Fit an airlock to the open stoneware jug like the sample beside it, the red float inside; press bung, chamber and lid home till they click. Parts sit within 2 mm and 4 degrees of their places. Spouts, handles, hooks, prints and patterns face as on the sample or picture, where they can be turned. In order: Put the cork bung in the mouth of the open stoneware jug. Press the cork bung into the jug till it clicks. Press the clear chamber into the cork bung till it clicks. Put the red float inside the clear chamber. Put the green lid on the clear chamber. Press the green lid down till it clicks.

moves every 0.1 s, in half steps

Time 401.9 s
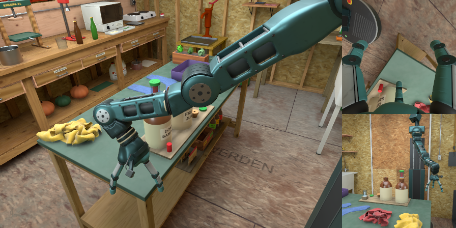C532 R473641376500600500412500547148t500416653i573542653m427542653e519562379

hold
R496500494501504503500t500506500i495497500m505497500
R493502483500510504500t500512500i490494500m510494500
R488500461500524509500t500511500i490494500m510494500
R483494436500540513500t500508500i491495500m509495500
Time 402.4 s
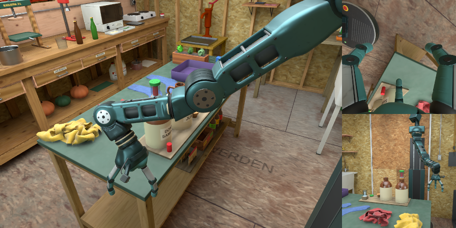C532 R471641372496600501416497554130t500427653i563537653m437537653e521564377

R492482422496556512500t500506500i491495500m509495500
R506468420494564508500t500505500i491495500m509495500
R528452429490568502500t500506500i491495500m509495500
R547438441491568496500t500507500i491495500m509495500
R560430447494564490500t500508500i490494500m510494500
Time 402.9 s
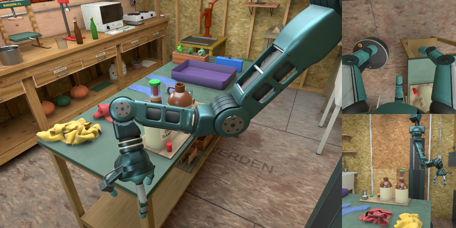C532 R476629352493600500463497593100t500438653i549528653m451528653e537579372

R566428448497560487500t500508500i490494500m510494500
R564426443499558488500t500508500i490494500m510494500
R557426434500556491500t500508500i490494500m510494500
R549428428500554496500t500508500i495497500m505497500
R544430424501552498500t500510500i496498500m504498500
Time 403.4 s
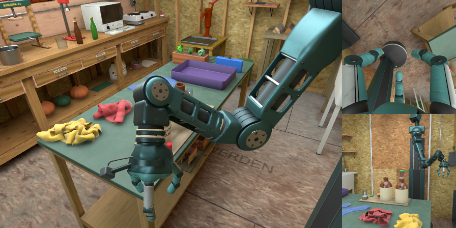C532 R490612337499600501508499600072t500450653i536521653m464521653e549586366

R540436424501546498500
R535444430499540497500t500506498i489494497m511494497
R526458444498530499500t500502500i499499500m501499500
R518472464498520499500t500504499i497498499m503498499
R509486482498510499500t500503501i504502501m496502501
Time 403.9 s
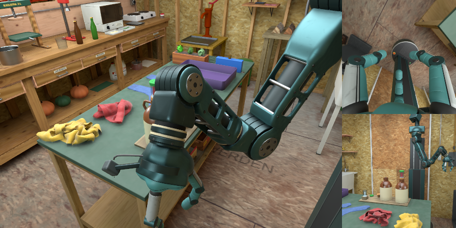C532 R499599321500600500540500592057t500460652i531518652m469518652e550585357

R503494495
hold
hold
hold
B500500498
B500500492
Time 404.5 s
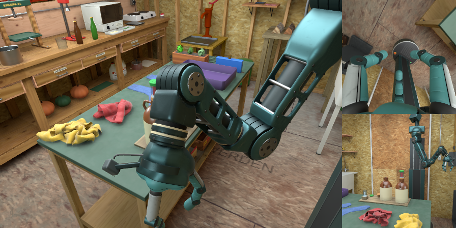C532 R499598320500600500541500591060t500461653i533519653m467519653e550585357

B500500483
B500500473
B500500465
R499500502 B500500457
B500500450
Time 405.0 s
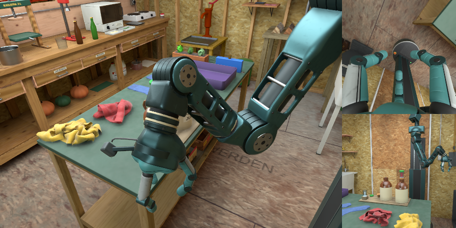C532 R495598332500600500550500587060t500461653i533519653m467519653e550585362

R499500502 B500500442
R499500502500502500500 B500500436
B500500431
B500500427
B500500422
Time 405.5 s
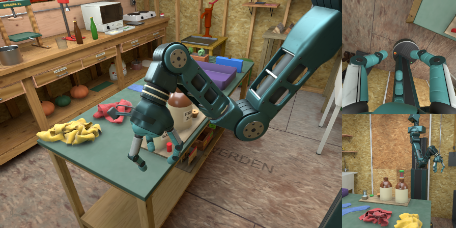C532 R490599359500600500569500572060t500461653i533519653m467519653e551585375

B500500419
R502498500 B500500416
B500500415
B500500413
B500500414
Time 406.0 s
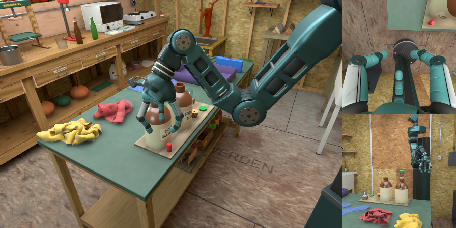C532 R494598393500600500588500548060t500461653i533519653m467519653e557585391

B500500416
R500500500 B500500418
B500500421
B500500424
B500500429
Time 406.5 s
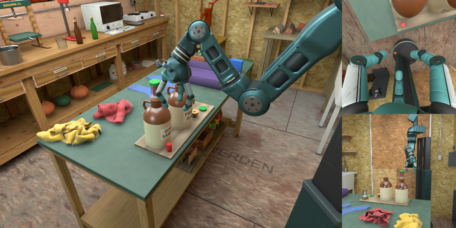C532 R508598425500600499598500520060t500461653i533519653m467519653e567585404

B500500435
B500500442
B500500449
R499500498 B500500455
B500500463
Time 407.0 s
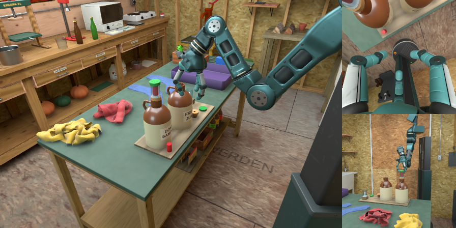C532 R522598443500600499600500499060t500461653i533519653m467519653e576585411

B500500472
B500500481
R499500499 B500500489
B502500496
R499500499 B511500500
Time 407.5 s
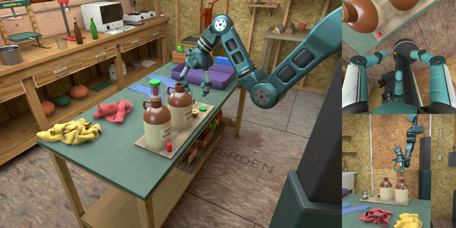C532 R528598448500600500600500493060t500461653i533519653m467519653e579585413

B524500501
R500502506500498500500 B537500501
B548500501
B557500500
B563500500
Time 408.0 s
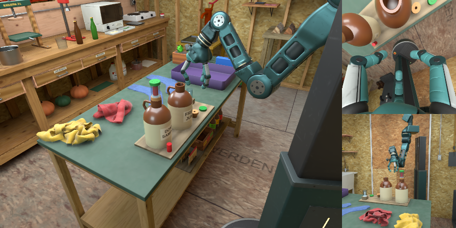C532 R530598468500600500600500494060t500461653i533519653m467519653e582585432

B565500500
B565500501
B562500501
B555500500
B546500500
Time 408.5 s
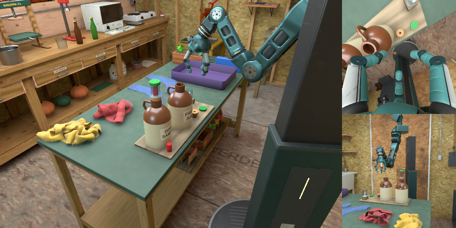C532 R534599501500600500600500494060t500461653i533519653m467519653e586585465

B536500500
B523500500
B510500500
hold
hold
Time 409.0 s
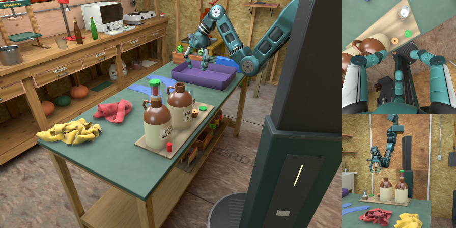C532 R535599512500600499600500494060t500461653i533519653m467519653e587585476

hold
hold
hold
hold
hold
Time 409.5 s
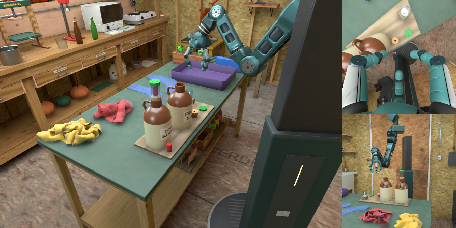C532 R535599511500600500600500494060t500461653i533519653m467519653e587585475

hold
R500508497
R499522499500502500500
R497544497
R496564496500504500500
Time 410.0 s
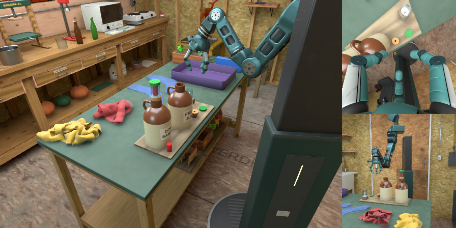C532 R535603511500600500600500493060t500461653i533519653m467519653e589587473

R495584491500506500500
R493594490501506501500
R493600490501506501500
R493600490501506501500
R493602493500508500500
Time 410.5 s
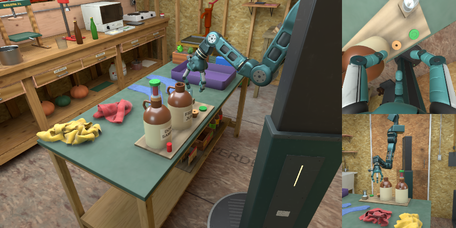C532 R533627508500600500599500488060t500461653i533519653m467519653e597591464

R493600493500508500500
R493588493501506501500
R496574493501504501500
R497550494
R499532496501502501500
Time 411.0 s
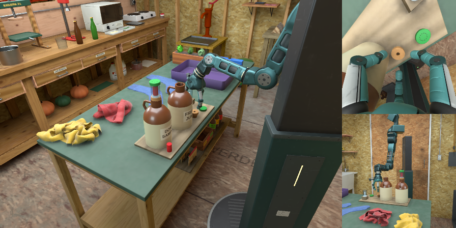C532 R532648507501600500599499483061t500461653i533519653m467519653e599593461

R499514499
hold
hold
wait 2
R504506504
R508516509
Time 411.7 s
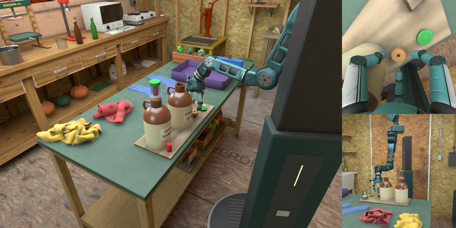C532 R532651507500600501599500483061t500461653i533519653m467519653e600593460

R511528512497500500500
R512534513
R507530510
R503522503
R500510500
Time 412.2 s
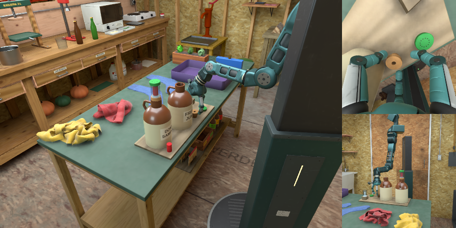C532 R534658509500600499599500483061t500461653i533519653m467519653e599592462

hold
R500500500
hold
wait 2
R500502500t500507500i495497500m505497500
R500504500t500512500i491495500m510495500
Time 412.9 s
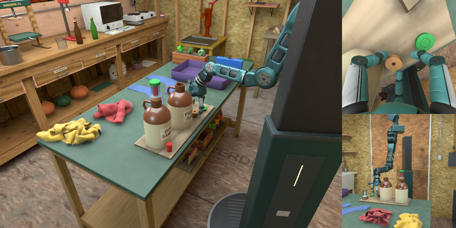C532 R534659509500600499599500483054t500465653i531518653m469518653e599592462

Rt500504499i495497499m505497499
Rt500502500i499499500m501499500
Ri497498500
Rt500507498i495497498m506497498
Rt500510497i490494496m512493496
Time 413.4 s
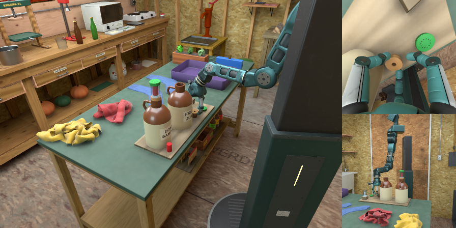C532 R534659509500600499599500483043t500470652i523513651m472516652e599592462

R500498500t500512496i488493495m516491494
R500488500
R500472500t500512496
R500444500
R500420500
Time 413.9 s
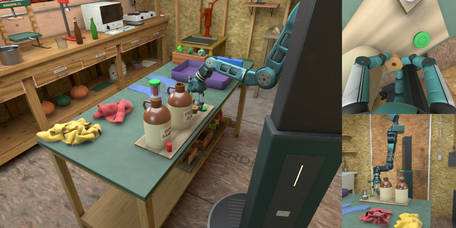C532 R534653509500600500599500483034t500470652i513508647m473516652e600593461

R497400497
R493390496
R489384494500496500500
R485384490499494499500
R479388484500492497500
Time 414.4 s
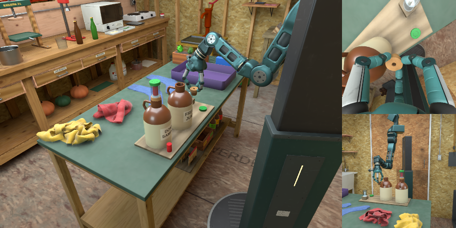C532 R532624508499600500599501485034t500470652i513507647m473516652e596591464

R471390481500492497500
R460396472500488500500
R450404464500486500500
R442426458499484499500
R439450456499482499500
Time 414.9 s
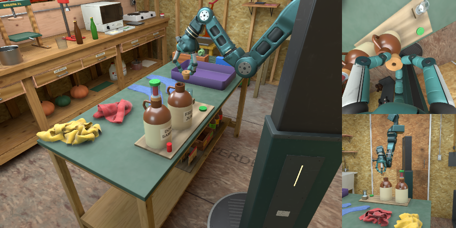C532 R519598499500600500600500497034t500470652i513507647m473516652e580584471

R450476464500486500500
R467490476499490501500
R486498488
R497500497
hold
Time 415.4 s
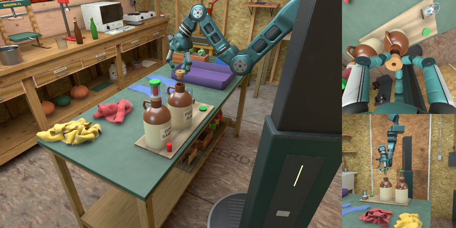C532 R513596494500600500600500504034t500470652i513507647m473516652e574581470

hold
R500500500
hold
hold
hold
R499510499
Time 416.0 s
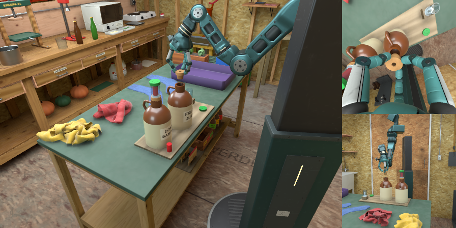C532 R513596494500600500600500503034t500470652i513507647m473516652e575581470

R499520496499500499500
R499534496496500498500
R499542496496500498500
R500542497
R499532499
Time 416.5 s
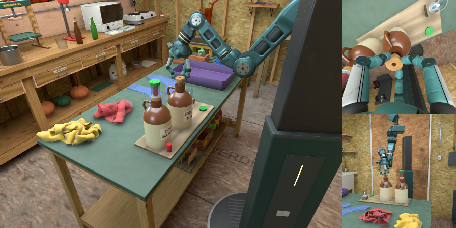C532 R513604493501600497600499503034t500470652i513507647m473516652e577583468

R500526500
R500520500
R500512500
hold
hold
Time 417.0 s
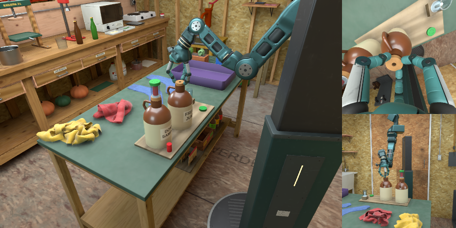C532 R513608493501600497600499503034t500471652i513507647m473516652e579584467

R501504499t500506498m508496498
R501506499t500501500m500500501
Rt500499500i501501500m499500500
R499504499t500498500i502501500m499501500
R499496499t500498500i503502501m498501500
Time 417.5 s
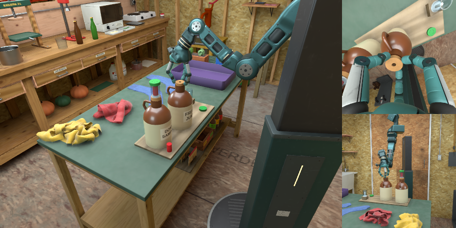C532 R513609493501600497600499503038t500468652i514508647m471517653e579584467

R500486497t500498500m498501500
R495478491503500500500t500494500i512507503m495503500
R492476486504500502500t500495500i513508504
R492480486t500497500i512507504m498501500
R495488489503500500500i508504502m501500500
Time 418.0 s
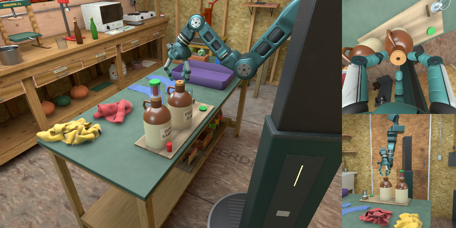C532 R511604491500600499600500503056t500463653i528516652m467519653e577584467

R497494494
R499498499
hold
hold
R500502500t500503500i498499501m503498500
R500504500t500509500i493496501m508496500
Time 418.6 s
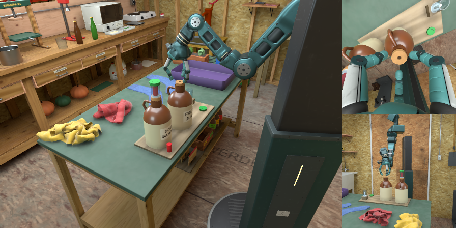C532 R511604490501600500600499503056t500463653i531518652m468518653e577583466

Rt500512500i490494500m511494500
Rt500512500i489493500m511494500
Rt500512500i488493500m511493500
Rt500512500i489494500m511493500
Rt500504499i495497498m506497498
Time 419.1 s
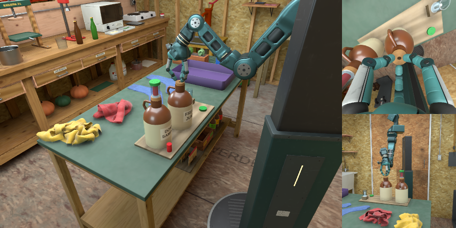C532 R511604490501600500600499503019t500482653i515509653m484509653e577584466

R501502499t500512495i485491492m515491492
R501510499t500502499i498499499m502499499
R500518500t500508497i491495495m509495495
R500524500t500513493i484491489m516491489
R500528500t500497502i503502502m497502502
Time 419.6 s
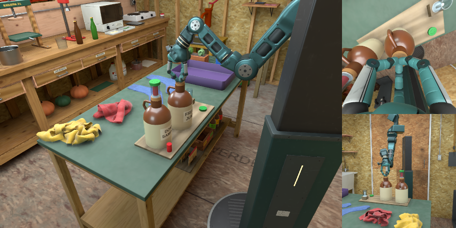C532 R511606490500600500600500504000t500492649i506503649m494504648e578584466

R506534500500500500500t500497502i501501501m499501501
R506538500t500498501i499499500m501499500
R506540500t500505498i490494495m510494495
Rt500512494i482490488m518490488
Rt500515492i479488484m521488484
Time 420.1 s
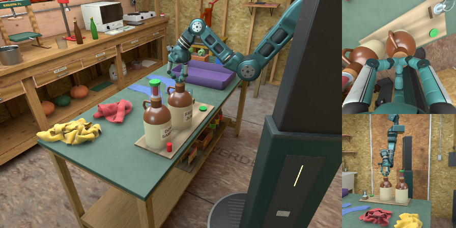C532 R510607490497600501600503504000t500493648i506503648m494503648e579585465

Ri479488484
Rm520488485
R507540502m521488485
Ri479488484
Rm521488484
R506538500
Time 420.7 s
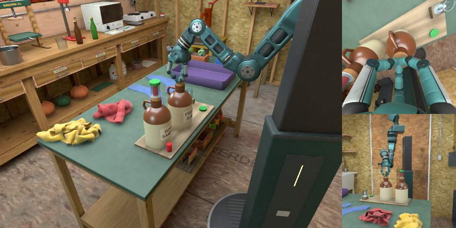C532 R510607490496600501600503504000t500493647i506503648m494503648e579585465

R507526502
R507510502
R507500502
R506494500m521488484
R506492500t500514492i480488485m520488485
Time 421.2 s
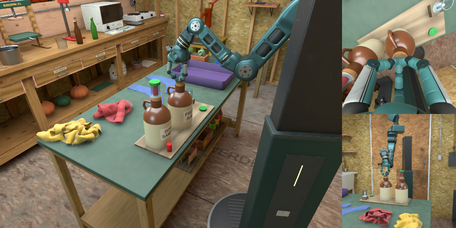C532 R511607490500600500600500504000t500493648i506503648m494503648e579585466

Rt500513492i481489486m519489486
Rt500494503i504502503m496502503
Rt500502500i495497498m505497498
Rt500509495i486492491m514492491
Rt500497501i502501501m498501501
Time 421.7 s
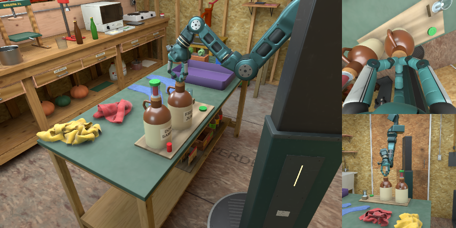C532 R511606490500600500600500503000t500492650i506504650m494504650e578584466

R501494501t500494502i504503502m495503502
R503484503t500487503i511506503m489506503
R505482514500502500500t500482502i517510502m483510502
R510492534500506500500t500483501i517510501m483510501
R516508559500510500500t500489500
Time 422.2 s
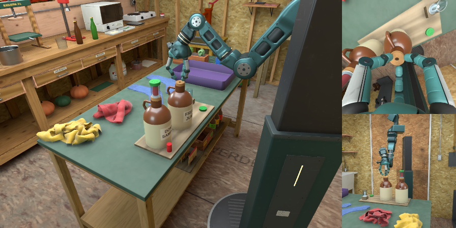C532 R512603493500600500600500502036t500472653i522513652m478513652e577583468

R524526579500512500500
R527540590500514500500
R529550593500516500500
R528554592500516500500
R528558589501514501500
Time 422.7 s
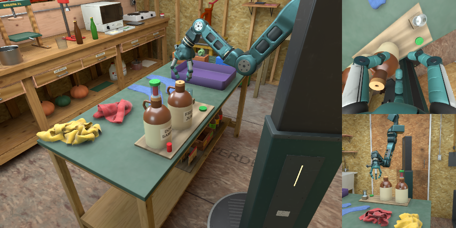C532 R519614516500600499599500489048t500468653i528516653m472516652e582583475

R525562586501512501500
R524568584500510500500
R524566579501510499500
R522560570503508500500
R517548553501506501500
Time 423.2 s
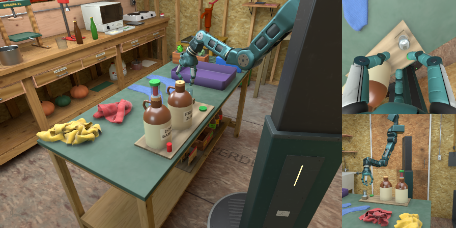C532 R525630537501600499598499480048t500468653i528516653m472516652e585580484

R510532534501504501500
R505518517
hold
hold
hold
hold
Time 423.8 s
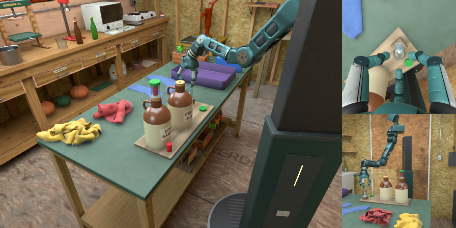C532 R527635542500600500598500478048t500468653i528516653m472516652e585579486

hold
R501510499
R501522499
R501540499
R500554500
R500560500
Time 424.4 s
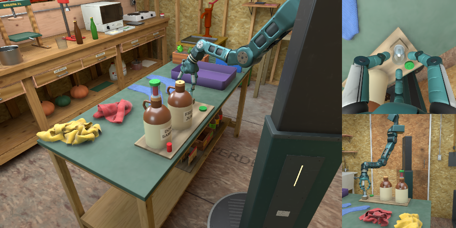C532 R527643542500600500598500478048t500468653i528516653m472516652e585579486

R501556501
R501542501
R500526500
R500510500
hold
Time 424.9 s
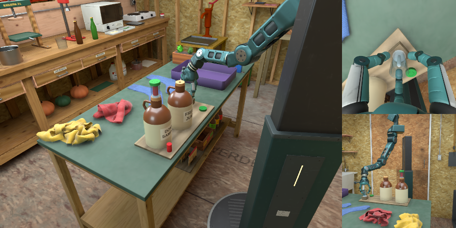C532 R527652542500600500598500478048t500468653i528516653m472516652e584578488

hold
R499502501t500505500i496497500m504497500
R499504501
Rt500505500i496497500m504497500
R500502500t500502500i499499500m502499500
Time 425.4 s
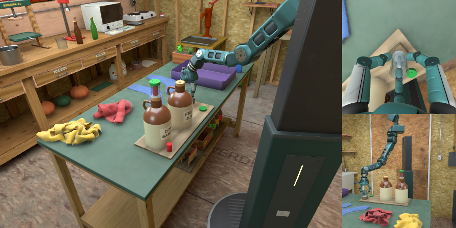C532 R527653542500600500598500478038t500473653i524514653m476514653e583577488

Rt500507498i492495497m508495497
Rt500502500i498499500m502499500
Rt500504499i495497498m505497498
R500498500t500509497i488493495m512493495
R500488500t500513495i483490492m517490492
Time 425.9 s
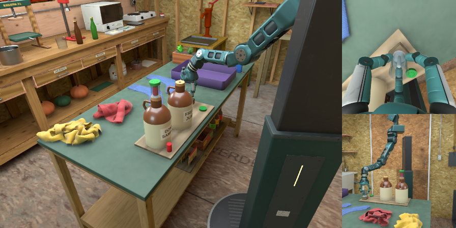C532 R527653542500600500598500478033t500476652i521512652m478513652e583577488

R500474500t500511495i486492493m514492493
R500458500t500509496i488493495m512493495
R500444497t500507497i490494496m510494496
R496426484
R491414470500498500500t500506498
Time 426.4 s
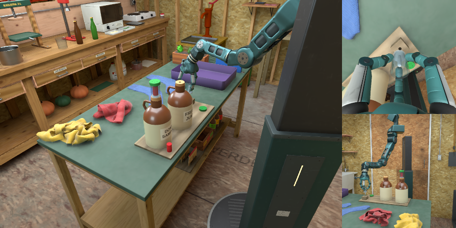C532 R526638540500600500598500478032t500477652i522513652m478513652e585580485

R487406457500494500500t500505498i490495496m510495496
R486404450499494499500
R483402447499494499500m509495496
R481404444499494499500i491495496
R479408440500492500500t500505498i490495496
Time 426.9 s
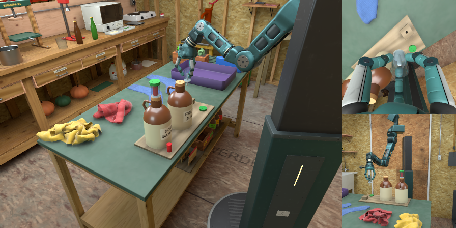C532 R523615528500600500598500483033t500477652i522513652m478513652e583581480

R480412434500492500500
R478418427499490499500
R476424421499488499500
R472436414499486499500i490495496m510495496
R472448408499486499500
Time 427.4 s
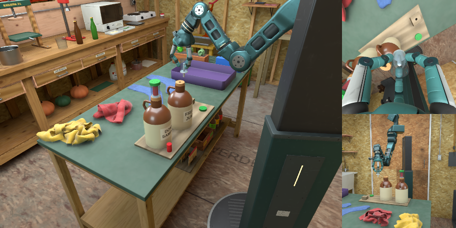C532 R516594506500600501600500493033t500477652i522513652m478513652e575579476

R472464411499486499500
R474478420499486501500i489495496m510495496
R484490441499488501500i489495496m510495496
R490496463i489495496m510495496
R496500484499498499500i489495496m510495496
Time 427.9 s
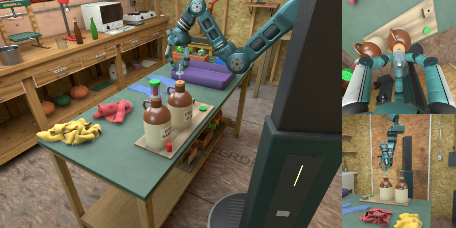C532 R511589490500600500600500503033t500477652i522513652m478513652e571579470

R499500496i489495496m510495496
Ri489496495m510496496
Ri489496495m510496496
Ri489496496m510496496
Ri489496496m511495496
Rt500506497i488495495m512495495
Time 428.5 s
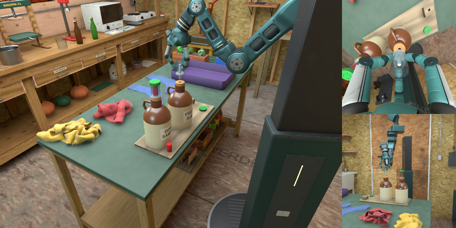C532 R511589490500600500600500503033t500477652i522513652m478513652e570579470

Rt500506498i488495495m512495495
R500502500i488495495m512495495
R501508499t500507497i486494494m513494494
R503516497501498501500i486494494m513494494
R503522497i487495495m513495495
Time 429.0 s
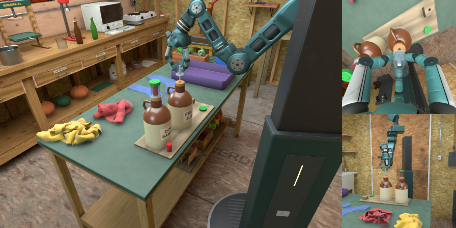C532 R511591490500600500600500503032t500477651i522512652m478513652e571579469

R501524499501500501500i486495494m513495494
R501524499t500508497i485494493m514494494
R500518500i485494493m515494494
R500514500i484494493m515494493
R501510499i484494493m515494493
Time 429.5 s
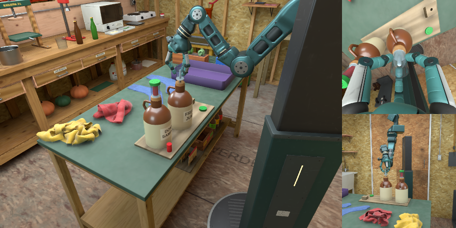C532 R511596490499600501600501503032t500477651i521512652m478513652e574582467

R501506499i484494493m516494493
Rt500509497i484494493m516494493
Ri484494493m516494493
Ri484494493m516494493
R500502500t500511495i481492491m519492491
R500508500t500519491i472487484m527487484
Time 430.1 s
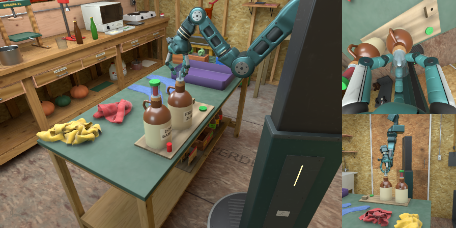C532 R511597490499600501600501503032t500477651i521512652m478512652e575582467

R501516499t500520490i470486482m530485482
R501522499t500520490i470486482m530485482
R501526499i470486482m530486482
R501530499i470486482m529486482
R503538497i470486483m529486483
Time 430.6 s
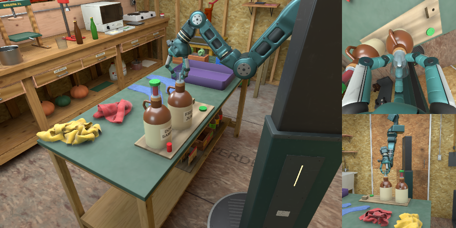C532 R511600490498600502600502503030t500478651i521512651m479512650e577583466

R503544497t500521490
R503548497
R503548497
hold
hold
R503540497
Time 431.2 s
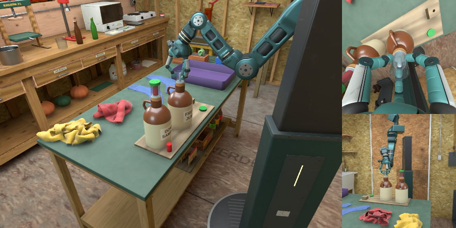C532 R511601490496600502600504503030t500478651i521512650m479512649e577584466

R503532497
R503520497
R503506497
R503500497
R503496497
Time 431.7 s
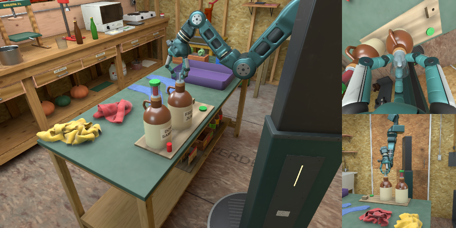C532 R511600490499600501600501503031t500478651i521512651m479512650e576583466

R504496496
hold
hold
R501500499t500511495i485491493m515491493
R501502499t500500499i499500500m501500500
R501502499t500499500i501500500m499500500
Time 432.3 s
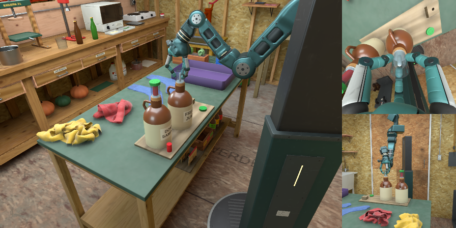C532 R511600490499600501600501503032t500477651i522513652m479512651e576583467

R501500499t500499500i501501500m499501500
R501488499t500499500
R503472497
R500448497
R500434494
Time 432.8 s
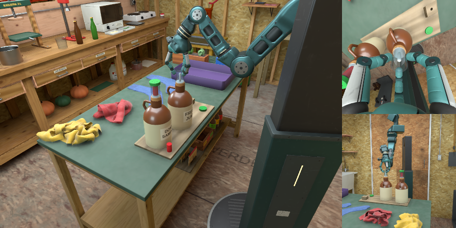C532 R511595490499600501600501503037t500474652i524514652m477513651e573581468

R500444486501494501500
R499466473503486500500
R499490458504476499500t500498500i501500500m499501500
R498504442504470499500t500497501m498501501
R498510433506466500500t500497501i501501501m498501501
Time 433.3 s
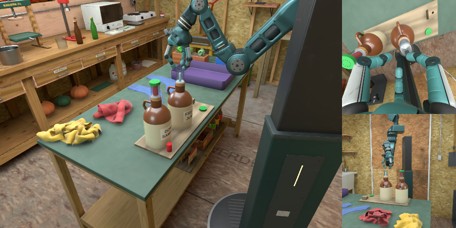C532 R511587481499600503598501519038t500473652i524514652m477514651e569579466

R498510431506464500500m498501501
R498510431506464500500
R498512431506464500500
R498512431506464500500t500499500
R498510431506462500500
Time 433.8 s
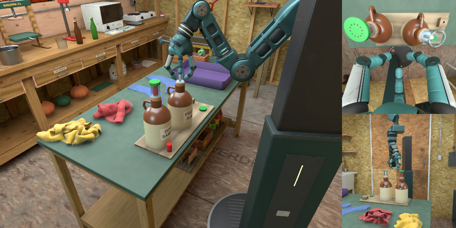C532 R510590463497600509587499549041t500471652i525514653m475514652e570582457

R498512431507462499500
R499514435507464499500
R498516439506464500500
R496516446504464502500
R495520450506464500500
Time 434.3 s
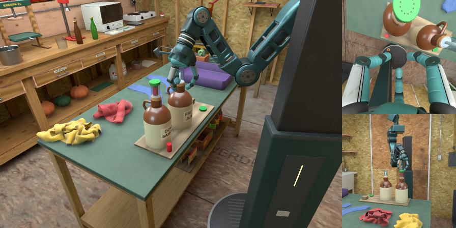C532 R510593446493599513566495575042t500470652i525514653m475514652e571583449

R496522455506464500500
R496524457506464500500
R496526463506464500500
R495530466506464500500
R494532470506464500500
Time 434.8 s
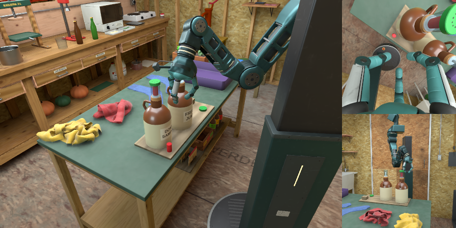C532 R508600436488598516538489592042t500470652i525514653m475514652e573584445

R494540473506464500500
R491548476506466500500
R489556480506466500500
R488560487507464502500
R489566494507462502500
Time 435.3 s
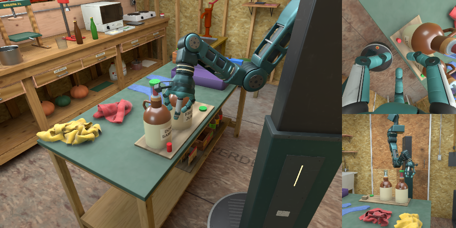C532 R505613430482597518507483598042t500470652i525514653m475514652e575585443

R487568501506464500500
R487572509506464500500
R484576515506464500500
R484580521506464500500
R482578525507464502500
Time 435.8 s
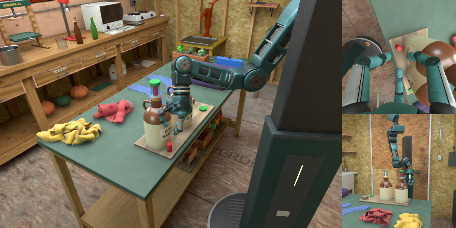C532 R502633432477596516474478594042t500470652i525514653m475514652e575585444

R484578526507464502500
R486572524506466500500
R489554518504476502500
R493534512501484501500
R497516506
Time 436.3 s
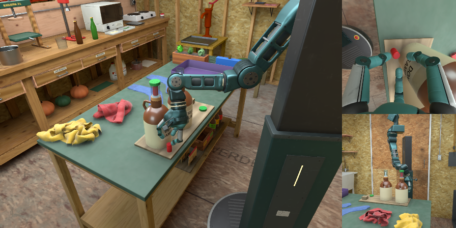C532 R498649438473595514452474584042t500470652i525514653m475514652e571583446

hold
hold
hold
hold
R500510503
R498522504500502500500
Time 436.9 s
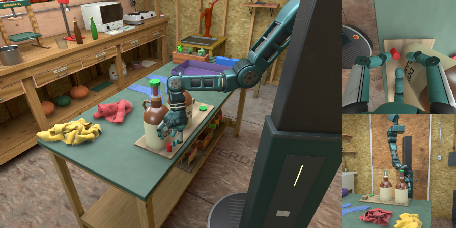C532 R498651438473595514451474583042t500470652i525514653m475514652e571583446

R498534504
R500542503500504500500
R500536500
R500524500
R500512500
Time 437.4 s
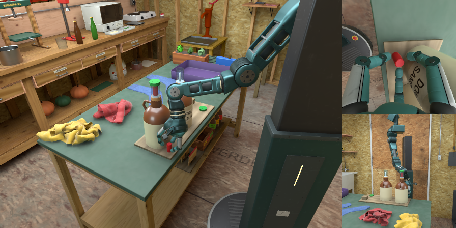C532 R498659439473595514453474584042t500470652i525514653m475514652e569581446

hold
hold
hold
R500502500t500505500i495497500m505497500
R500504500t500511500i490494500m509495500
Rt500502500i498499499m502499499
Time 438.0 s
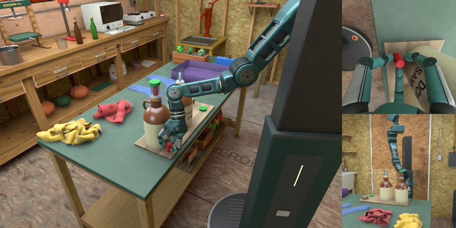C532 R498660439473595514453474584028t500478652i519511653m480511653e568581446

Rt500504498i493496497m506496497
Rt500504500i497498500m503498500
Rt500503501m502499501
Rt500503501m501499501
Rt500500499i498499499m501499499
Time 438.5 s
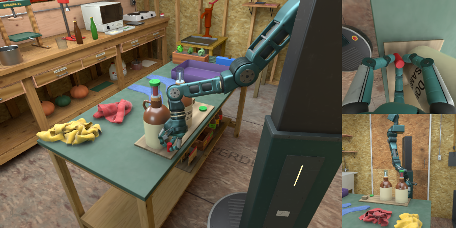C532 R498660439473595514453474584022t500481653i516509653m483510652e568581446

Rt500503498i494497497m505497498
R500498500t500506496i490494494m509495495
R500488500t500507497i492495495
R501472499i493496496
R503446497i494496497
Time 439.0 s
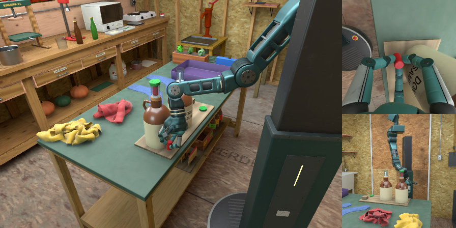C532 R498656439473595514453474584018t500482651i514508651m485509651e569582446

R504422496
R504406496
R504402493
R503412494500508500500
R503426494500518500500
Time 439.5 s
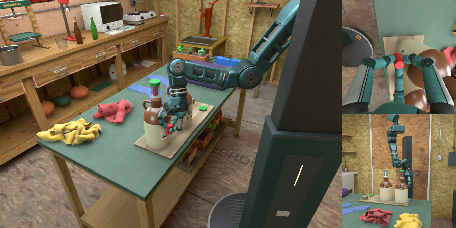C532 R499633437473595515456474586018t500482651i514508651m485509651e572583446

R503432494497528500500
R502428496497534500500
R501422499497538500500
R503424500496538501500
R506438503496532504500
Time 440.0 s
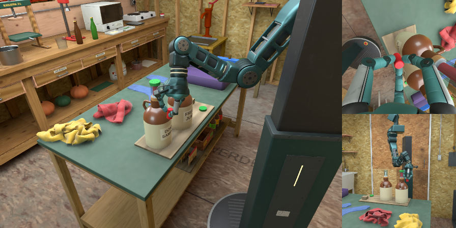C532 R500613437477595520485477596018t500482651i514508651m485509651e570582445

R505454506496526504500
R505464506497522506500i494496497m507494496
R504464507497520506500i494496497m507494496
R505466509497520506500i494496497m507494496
R504468510496522504500i494496497m507494496
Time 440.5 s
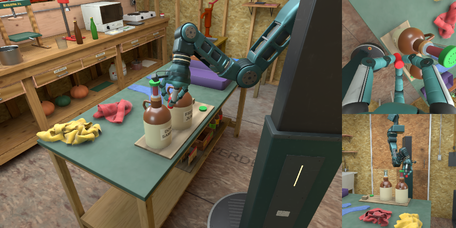C532 R501604439477595521504479598018t500482651i514508651m485509651e570582445

R505470511494522505500i494496497m507494496
R505470511494520505500i494496497m507494496
R505472514496520504500i494495497m507494496
R505472514496520504500i494495497m507494496
R505474517496520504500i494495497m507494496
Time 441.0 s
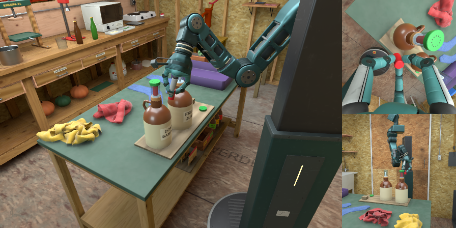C532 R502596442477595521525485596018t500482651i514508651m485509651e570582447

R506474519496520504500i494495497m507494496
R508470523494526505500i494495497m507494496
R509468527493532504500i494495497m507494496
R509470533491536503500i494495497m507494496
R509472533493536501500i494495497m507493496
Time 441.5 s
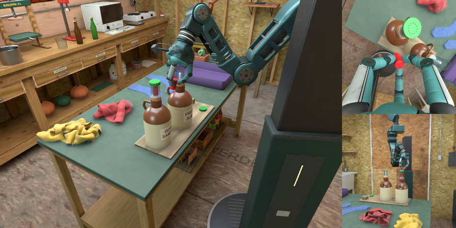C532 R504588449479596521550492586018t500482651i514508651m485509651e569582449

R507476534493536501500i494495497m507493496
R507478534494536500500i494495497m507493496
R507482537494536500500i494495497m507493496
R509482538494534500500i495495497m507493496
R510486543496534501500i495495497m507493496
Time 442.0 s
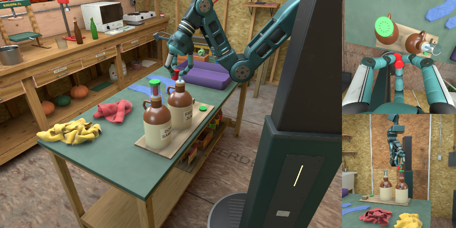C532 R507583459486597521575497566018t500482651i514508651m485509651e567580453

R510488546494536500500i495495497m507493496
R508490547494536500500i495495497m507493496
R508490550496536498500i495495497m507493496
R508492553496534498500i495495498m507493496
R508494553494534497500i495495498m507493496
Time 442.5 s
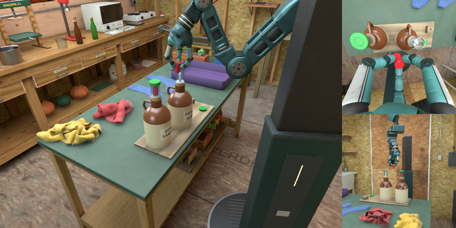C532 R509581472493598519592499539018t500482651i514508651m485509651e566579458

R508498555496536496500i495495497m507493496
R509500557496536493500i494495497m507493496
R508500558496534493500i494495497m507493496
R507498557496534493500i495495497m507493496
R506498547495528494500i495495497m507493496
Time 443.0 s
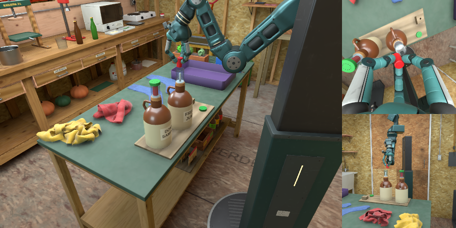C532 R512581487504599515599494508018t500482651i514508651m485509651e564576465

R505498534496520496500i495495497m507493496
R502500517500510497500i495495497m506493496
R501500504501504499500i495495497m506493496
Ri495495497m506493496
Ri495495497m506493496
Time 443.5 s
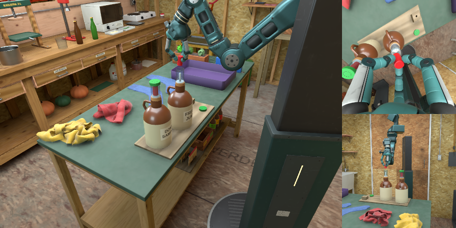C532 R512581490507599513600492501018t500482651i514508651m485509651e563574467

Ri495495497m506493496
Ri495495497m506493496
Ri495495497m506493496
Ri495495497m506493496
Ri495495497m506493496
R501502501i495495497m506492496
R501506501500500497500i495495497m506492496
R500516503499500490500i495495497m506492496
R494526503496500484500i495495497m506492496
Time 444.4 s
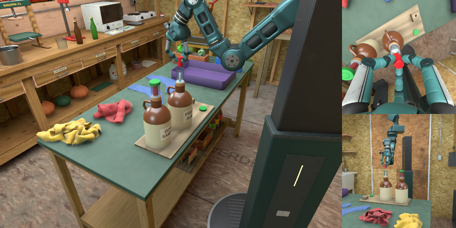C532 R512582490510599513599489502018t500482651i514508651m485509651e563574467

R494528503496500484500i495495497m506492496
R496526501498498489500i495495497m506492496
R497520500i496495497m506492496
R500514500i496494497m506492496
R503508500i496494497m506492496
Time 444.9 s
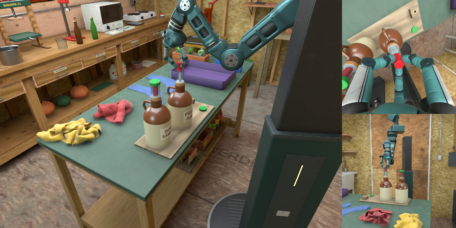C532 R511588490519598511598481503018t500482651i514508651m485509651e563574467

Ri496494497m506492496
R500500500i496494497m506492496
Ri496494498m506492496
Rt500505498i497496498m505494497
Rt500502499i499499499m502498499
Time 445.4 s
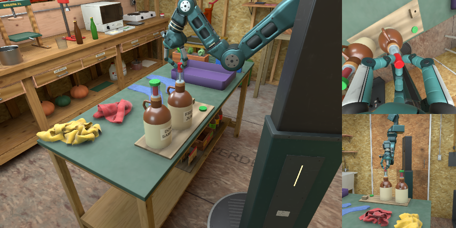C532 R512589490518598512598481503019t500482651i515508651m485509651e563574467

Rt500499500i500500499m499500500
Rt500498500i501501500m499501500
Rt500498500i502501500m499501500
Rt500498500i502501500m498501500
Rt500494500i506503500m495503500
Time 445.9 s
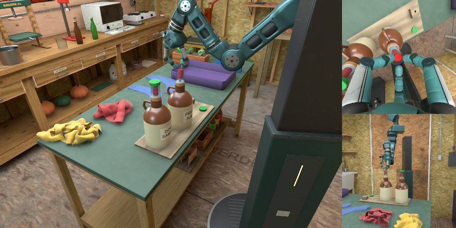C532 R512589490518598512598481503023t500479651i517510651m483510651e563574467

Rt500488501i511507501m489506501
Rt500487501i513507501m488507501
Ri510506501
Rm495503500
hold
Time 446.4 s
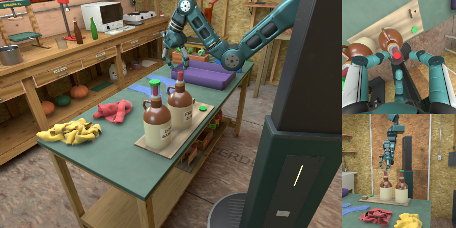C532 R512589490518598512598481503055t500464652i531518652m469518652e563574467

Rt500499500
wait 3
R500494503499500501500t500494500i505503500m495503500
R497488508t500489500i510506500m490506500
R489490521496502507500t500484500i514508500m486508500
R485498531493502512500t500484500i515509500m485509500
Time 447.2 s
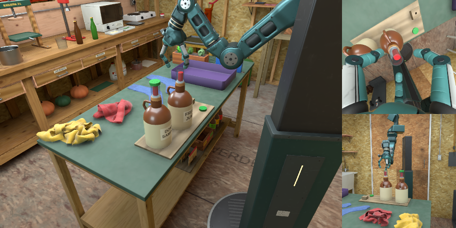C532 R510587493515598509599485502082t500450653i542524652m458524652e563573469

R482502536490500515500t500489500
R483500538491500517500
R483500538492502515500
R483504535492502515500
R486512526494500511500
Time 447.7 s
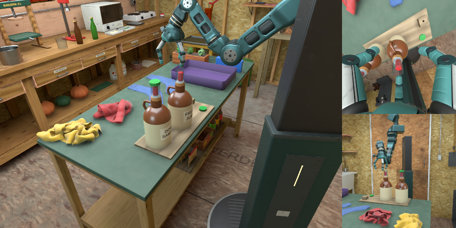C532 R505588502502600501600498502099t500442652i550529652m450529652e565572476

R492520515496500507500
R496524507
R499526501
R500522500
R501514499
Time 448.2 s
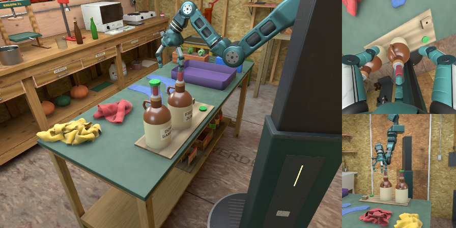C532 R504594504500600500600500502099t500442652i550529652m450529652e568574476

R500506500
R497502500
R496500498
Rm500500501
R496500498
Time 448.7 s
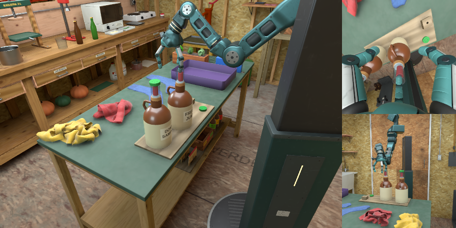C532 R504594503500600500600500502100t500442653i550529652m449529652e568574476

hold
R499502499
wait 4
R499502499
hold
R496502498
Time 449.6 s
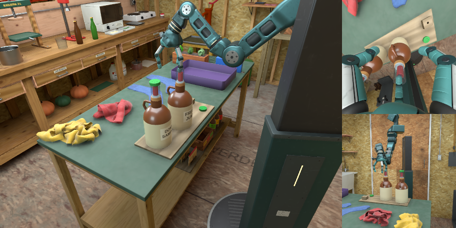C532 R503594503500600500600500502100t500442653i550529652m449529653e567574476

hold
R497496500
R500488500
R500478500
R500472500
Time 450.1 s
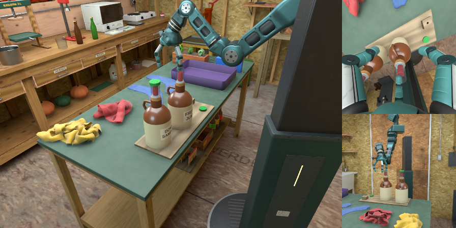C532 R503592503500600500600500502100t500442653i550529652m449529653e566573476

R500474500
R500480500
hold
hold
hold
hold
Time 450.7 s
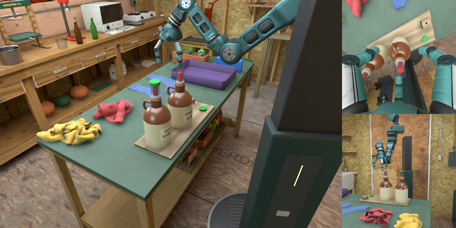C532 R502588503500600500600500502100t500442653i550529652m449529653e565571477

hold
R504490502t500505500i495497500m504498500
R511484503t500511500i490494500m509495500
R529492514500506500500t500511500i489494500m510494499
R547512524500512500500t500511500i489494500m510494500
R565534532500516500500t500511500i490494500m510494500
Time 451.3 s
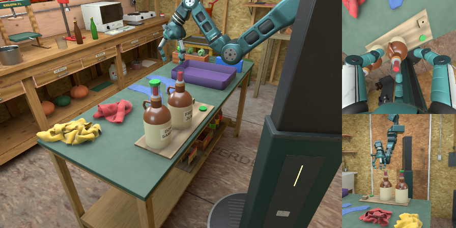C532 R508587506500600500600500498075t500454653i539523652m459523652e567573478

R575552536500516500500t500502500i497498500m503498500
R574566538500516500500t500511498i487492497m514492497
R568576535500516500500t500504500i497498500m504498500
R560584529500514500500t500507499i493496499m508496499
R554590526501510499500t500499501i503502501m498501501
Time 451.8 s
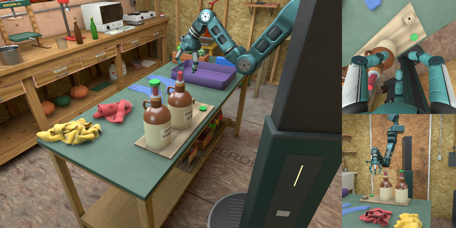C532 R526604515499600500599501484052t500465652i529517651m470517652e584584475

R549594523501508499500
R545596521500508500500i503502501
R540600520500508500500
R536602518500506500500
R532602517500506500500
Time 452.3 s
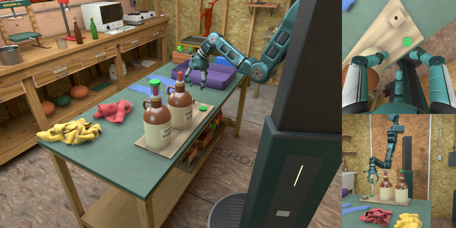C532 R538630520500600499597500477055t500464653i531518652m469518652e597590469

R531600515503506500500
R529590514503506500500
R527578511
R518554511500502500500
R511534506500502500500
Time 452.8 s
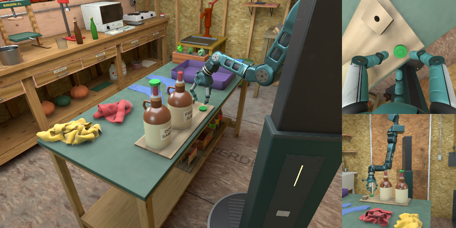C532 R544651523500600500596500473056t500464653i531518652m469518652e601592466

R504514502
R501506499
R500500500
hold
hold
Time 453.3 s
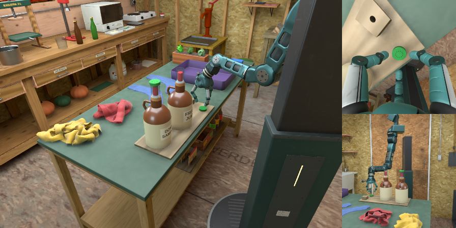C532 R545654524500600500596500473056t500464653i531518652m469518652e601592466

R500508500
R500520500
R500536500
R500546500
R500540500
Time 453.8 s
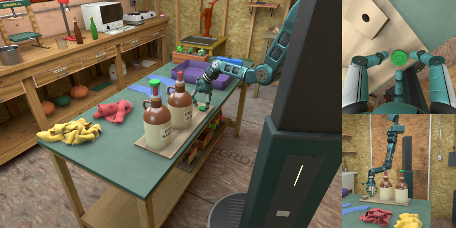C532 R545662524500600500596500473056t500464653i531518652m469518652e601592467

R500526500
hold
R500504500
hold
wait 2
R500500500t500505500i495497500m504497500
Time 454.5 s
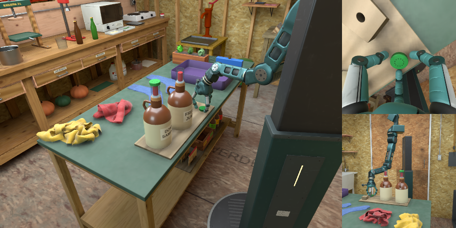C532 R545664524500600500596500473056t500464653i531518652m469518652e600591468

R501502499i491495500m508495500
R500504497t500506500i496498500m504498500
Rt500505500i496498500m504498500
Rt500502499i498499499
Rt500504498i493496498m506496498
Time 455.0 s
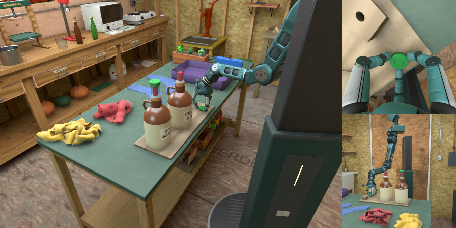C532 R545665524500600500596500473042t500471653i526515652m474515653e600591467

Rt500507497i489494496m510494496
Ri489494496m511494496
Rt500507498
R500498500
R500488500
R500476500
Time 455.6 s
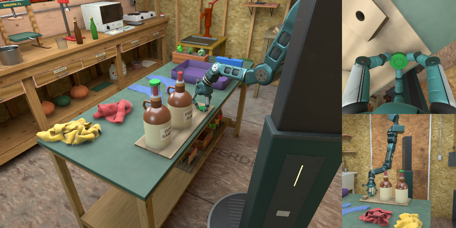C532 R545664524500600500596500473040t500472652i524514652m476514652e600591467

R497452497
R492430491500496500500
R485412484500494500500
R480404478500492500500
R478398477500490500500
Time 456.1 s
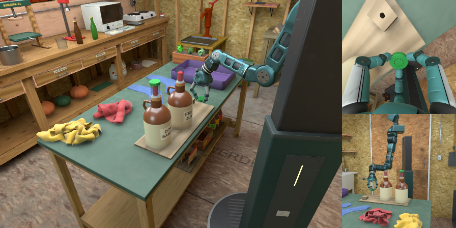C532 R542645521500600501597500476040t500472652i524514652m476514652e601592465

R477396478499490499500
R477396478499490499500
R475398477497490500500
R474398475499490501500
R473398474500488500500
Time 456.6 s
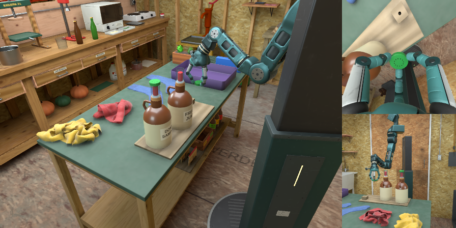C532 R536618515499600500599501485040t500472652i524514652m476514652e595590469

R468402469499488499500
R463406466499486499500
R457410460499480499500
R453414456499476499500
R449426449500472500500
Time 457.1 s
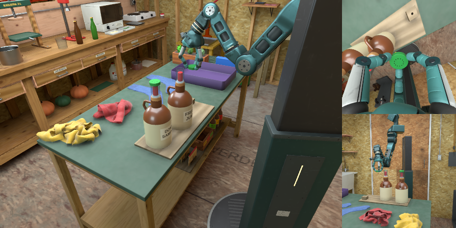C532 R526594505500600500600500501040t500472652i524514652m476514652e580582475

R445440444499468501500
R445458444497466500500
R448474450499468499500
R460488463500476500500
R475496477500484500500
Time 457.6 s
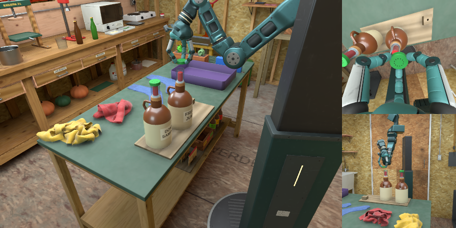C532 R513584492500600500596500528040t500472652i524514652m476514652e568575474

R490500490499492501500
hold
hold
R500500500i490493496m510493496
hold
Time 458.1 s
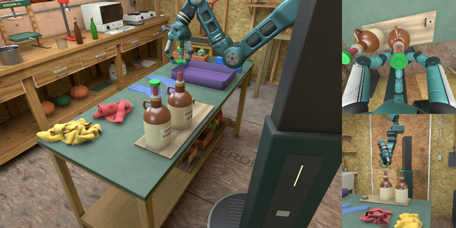C532 R511584490500600500595500532040t500472652i524514652m476514652e567575474

hold
Ri490493496m510493496
Ri490493496m510493496
Ri490493496m510493496
R501510499501500499500i490493496m509493496
R500522500502500496500i490493496m509493496
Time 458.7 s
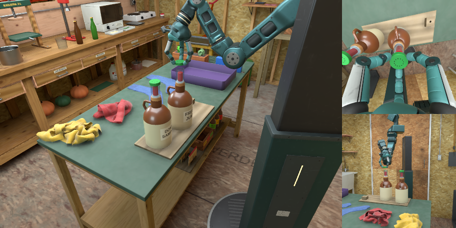C532 R511585490501600500595499531040t500472652i524514652m476514652e567575474

R500530500502500496500i490493496m509493496
R500532500i491493496m509493496
R501526499i491493496m509493496
R500516500i490493496m509493496
Ri490493496m509493496
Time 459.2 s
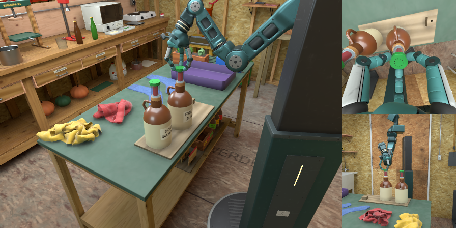C532 R511591490502600501595498531040t500472652i524514652m476514652e570577472

R500502500i491493496m509493496
Ri491493496m509493496
Ri491493496m509493496
Rt500505498i493495497m507494497
R500502500t500502499i498498499m502498499
R500504500t500499500i501500500m499500500
Rt500499500i501501500m499501500
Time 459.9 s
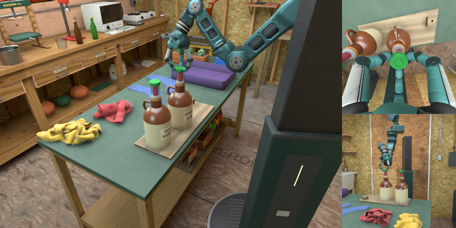C532 R511592490502600501595498531042t500470652i525515652m474515652e570578472

R500498500t500498500i501501500m499501500
R500488500t500497500i502501500m498501500
R500478500i502501500m498501500
R500474500500500503500
R501476499498500504500i502501500m499501500
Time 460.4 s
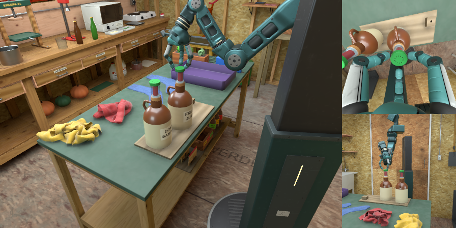C532 R511588490501600501595499532048t500467652i528516652m472516652e569576473

R503484500t500499500m499501500
hold
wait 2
R499502499t500505500i496497500m505497500
R499504499t500510500i491495500m509495500
R500504500t500511500i490494500m510494500
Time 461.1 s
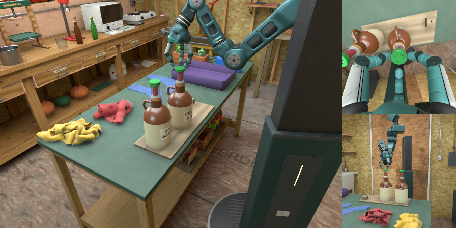C532 R511587490500600500595500531041t500471652i525515652m475514652e568576473

Rt500511500i490494500m510494500
Rt500511500i490494500m510494500
Rt500502500i497498499m503498499
Rt500509496i487492493m513492493
Rt500504500i496498500m503498500
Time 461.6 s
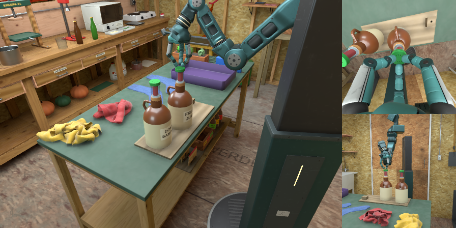C532 R511587490500600500595500531016t500483652i514508652m486508652e569576473

R500508500t500505498i494497497m506496497
R500516500t500511494i486492491m514492491
R500524500t500498502i503502502m497502502
R500528500t500503499i494497498m505497498
R500528500t500498502i500500501m500500501
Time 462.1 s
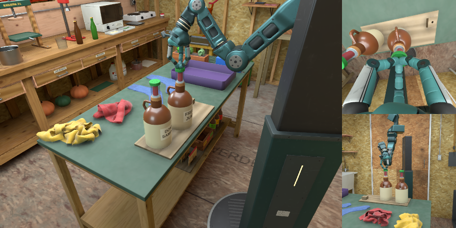C532 R511590490499600501595501532000t500492649i507504649m493504649e570577472

R500536500t500503499i493496497m507496497
R500536500t500509495i486492491m514492491
Rt500511495i484491490m516491490
Rt500510495
Rt500511494i484491489m516491489
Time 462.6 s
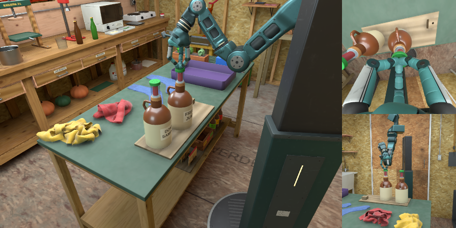C532 R511590490498600501595502531000t500493648i506503648m494503648e570578472

R503530500
R501520501
R501508501t500512494i483490488m517490488
R501498501
R503490500
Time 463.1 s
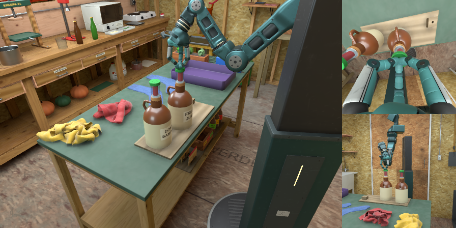C532 R511590490500600500595500532000t500493649i506503648m494503648e570577472

R503490500
Rt500495503i504502503m496502503
R501498499t500501500i496497498m504497498
Rt500509495i487493492m513493492
Rt500497502i504502502m496502502
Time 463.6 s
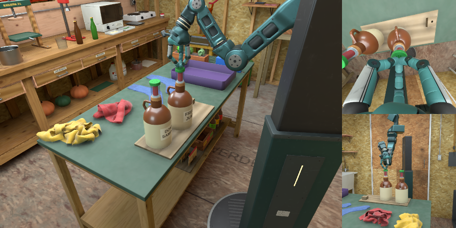C532 R511588490500600500595500531000t500492650i506504649m494504649e569577473

R500490500t500487504i512507504m488507504
R500480503t500474504i525514504m475515504
R499472517500504500500t500467501i530518501m469518501
R499472537500508500500t500477499i524514499m476514499
R499482564500514500500t500485499i514508499
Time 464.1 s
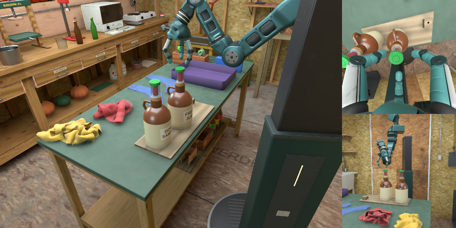C532 R511584494500600500596500529067t500458653i536521653m464521653e567574476

R497492585500516500500t500494499
R497498588500518500500m498501500
R497500576500516500500
R500500555501512501500
R499498534501506501500
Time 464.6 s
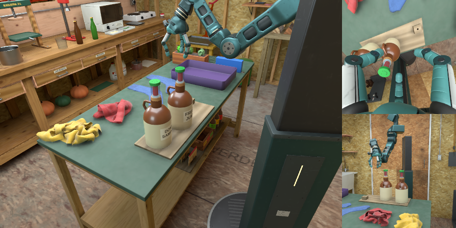C532 R510583514500600500599500515079t500452652i541524653m458524652e567568485

R500498514
hold
hold
hold
hold
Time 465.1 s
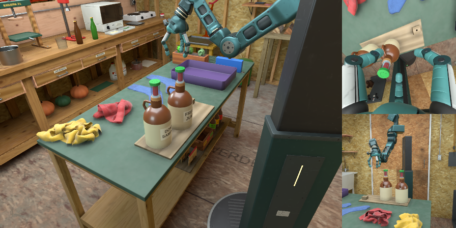C532 R510582515500600500599500515079t500452652i541524653m458524652e567568486

hold
hold
hold
hold
hold
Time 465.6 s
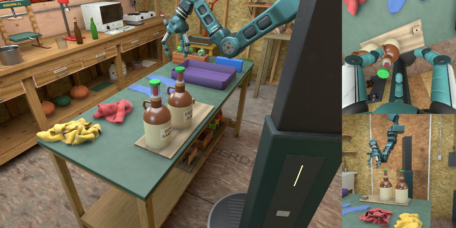C532 R510582515500600500599500515079t500452652i541524653m458524652e567568486

done
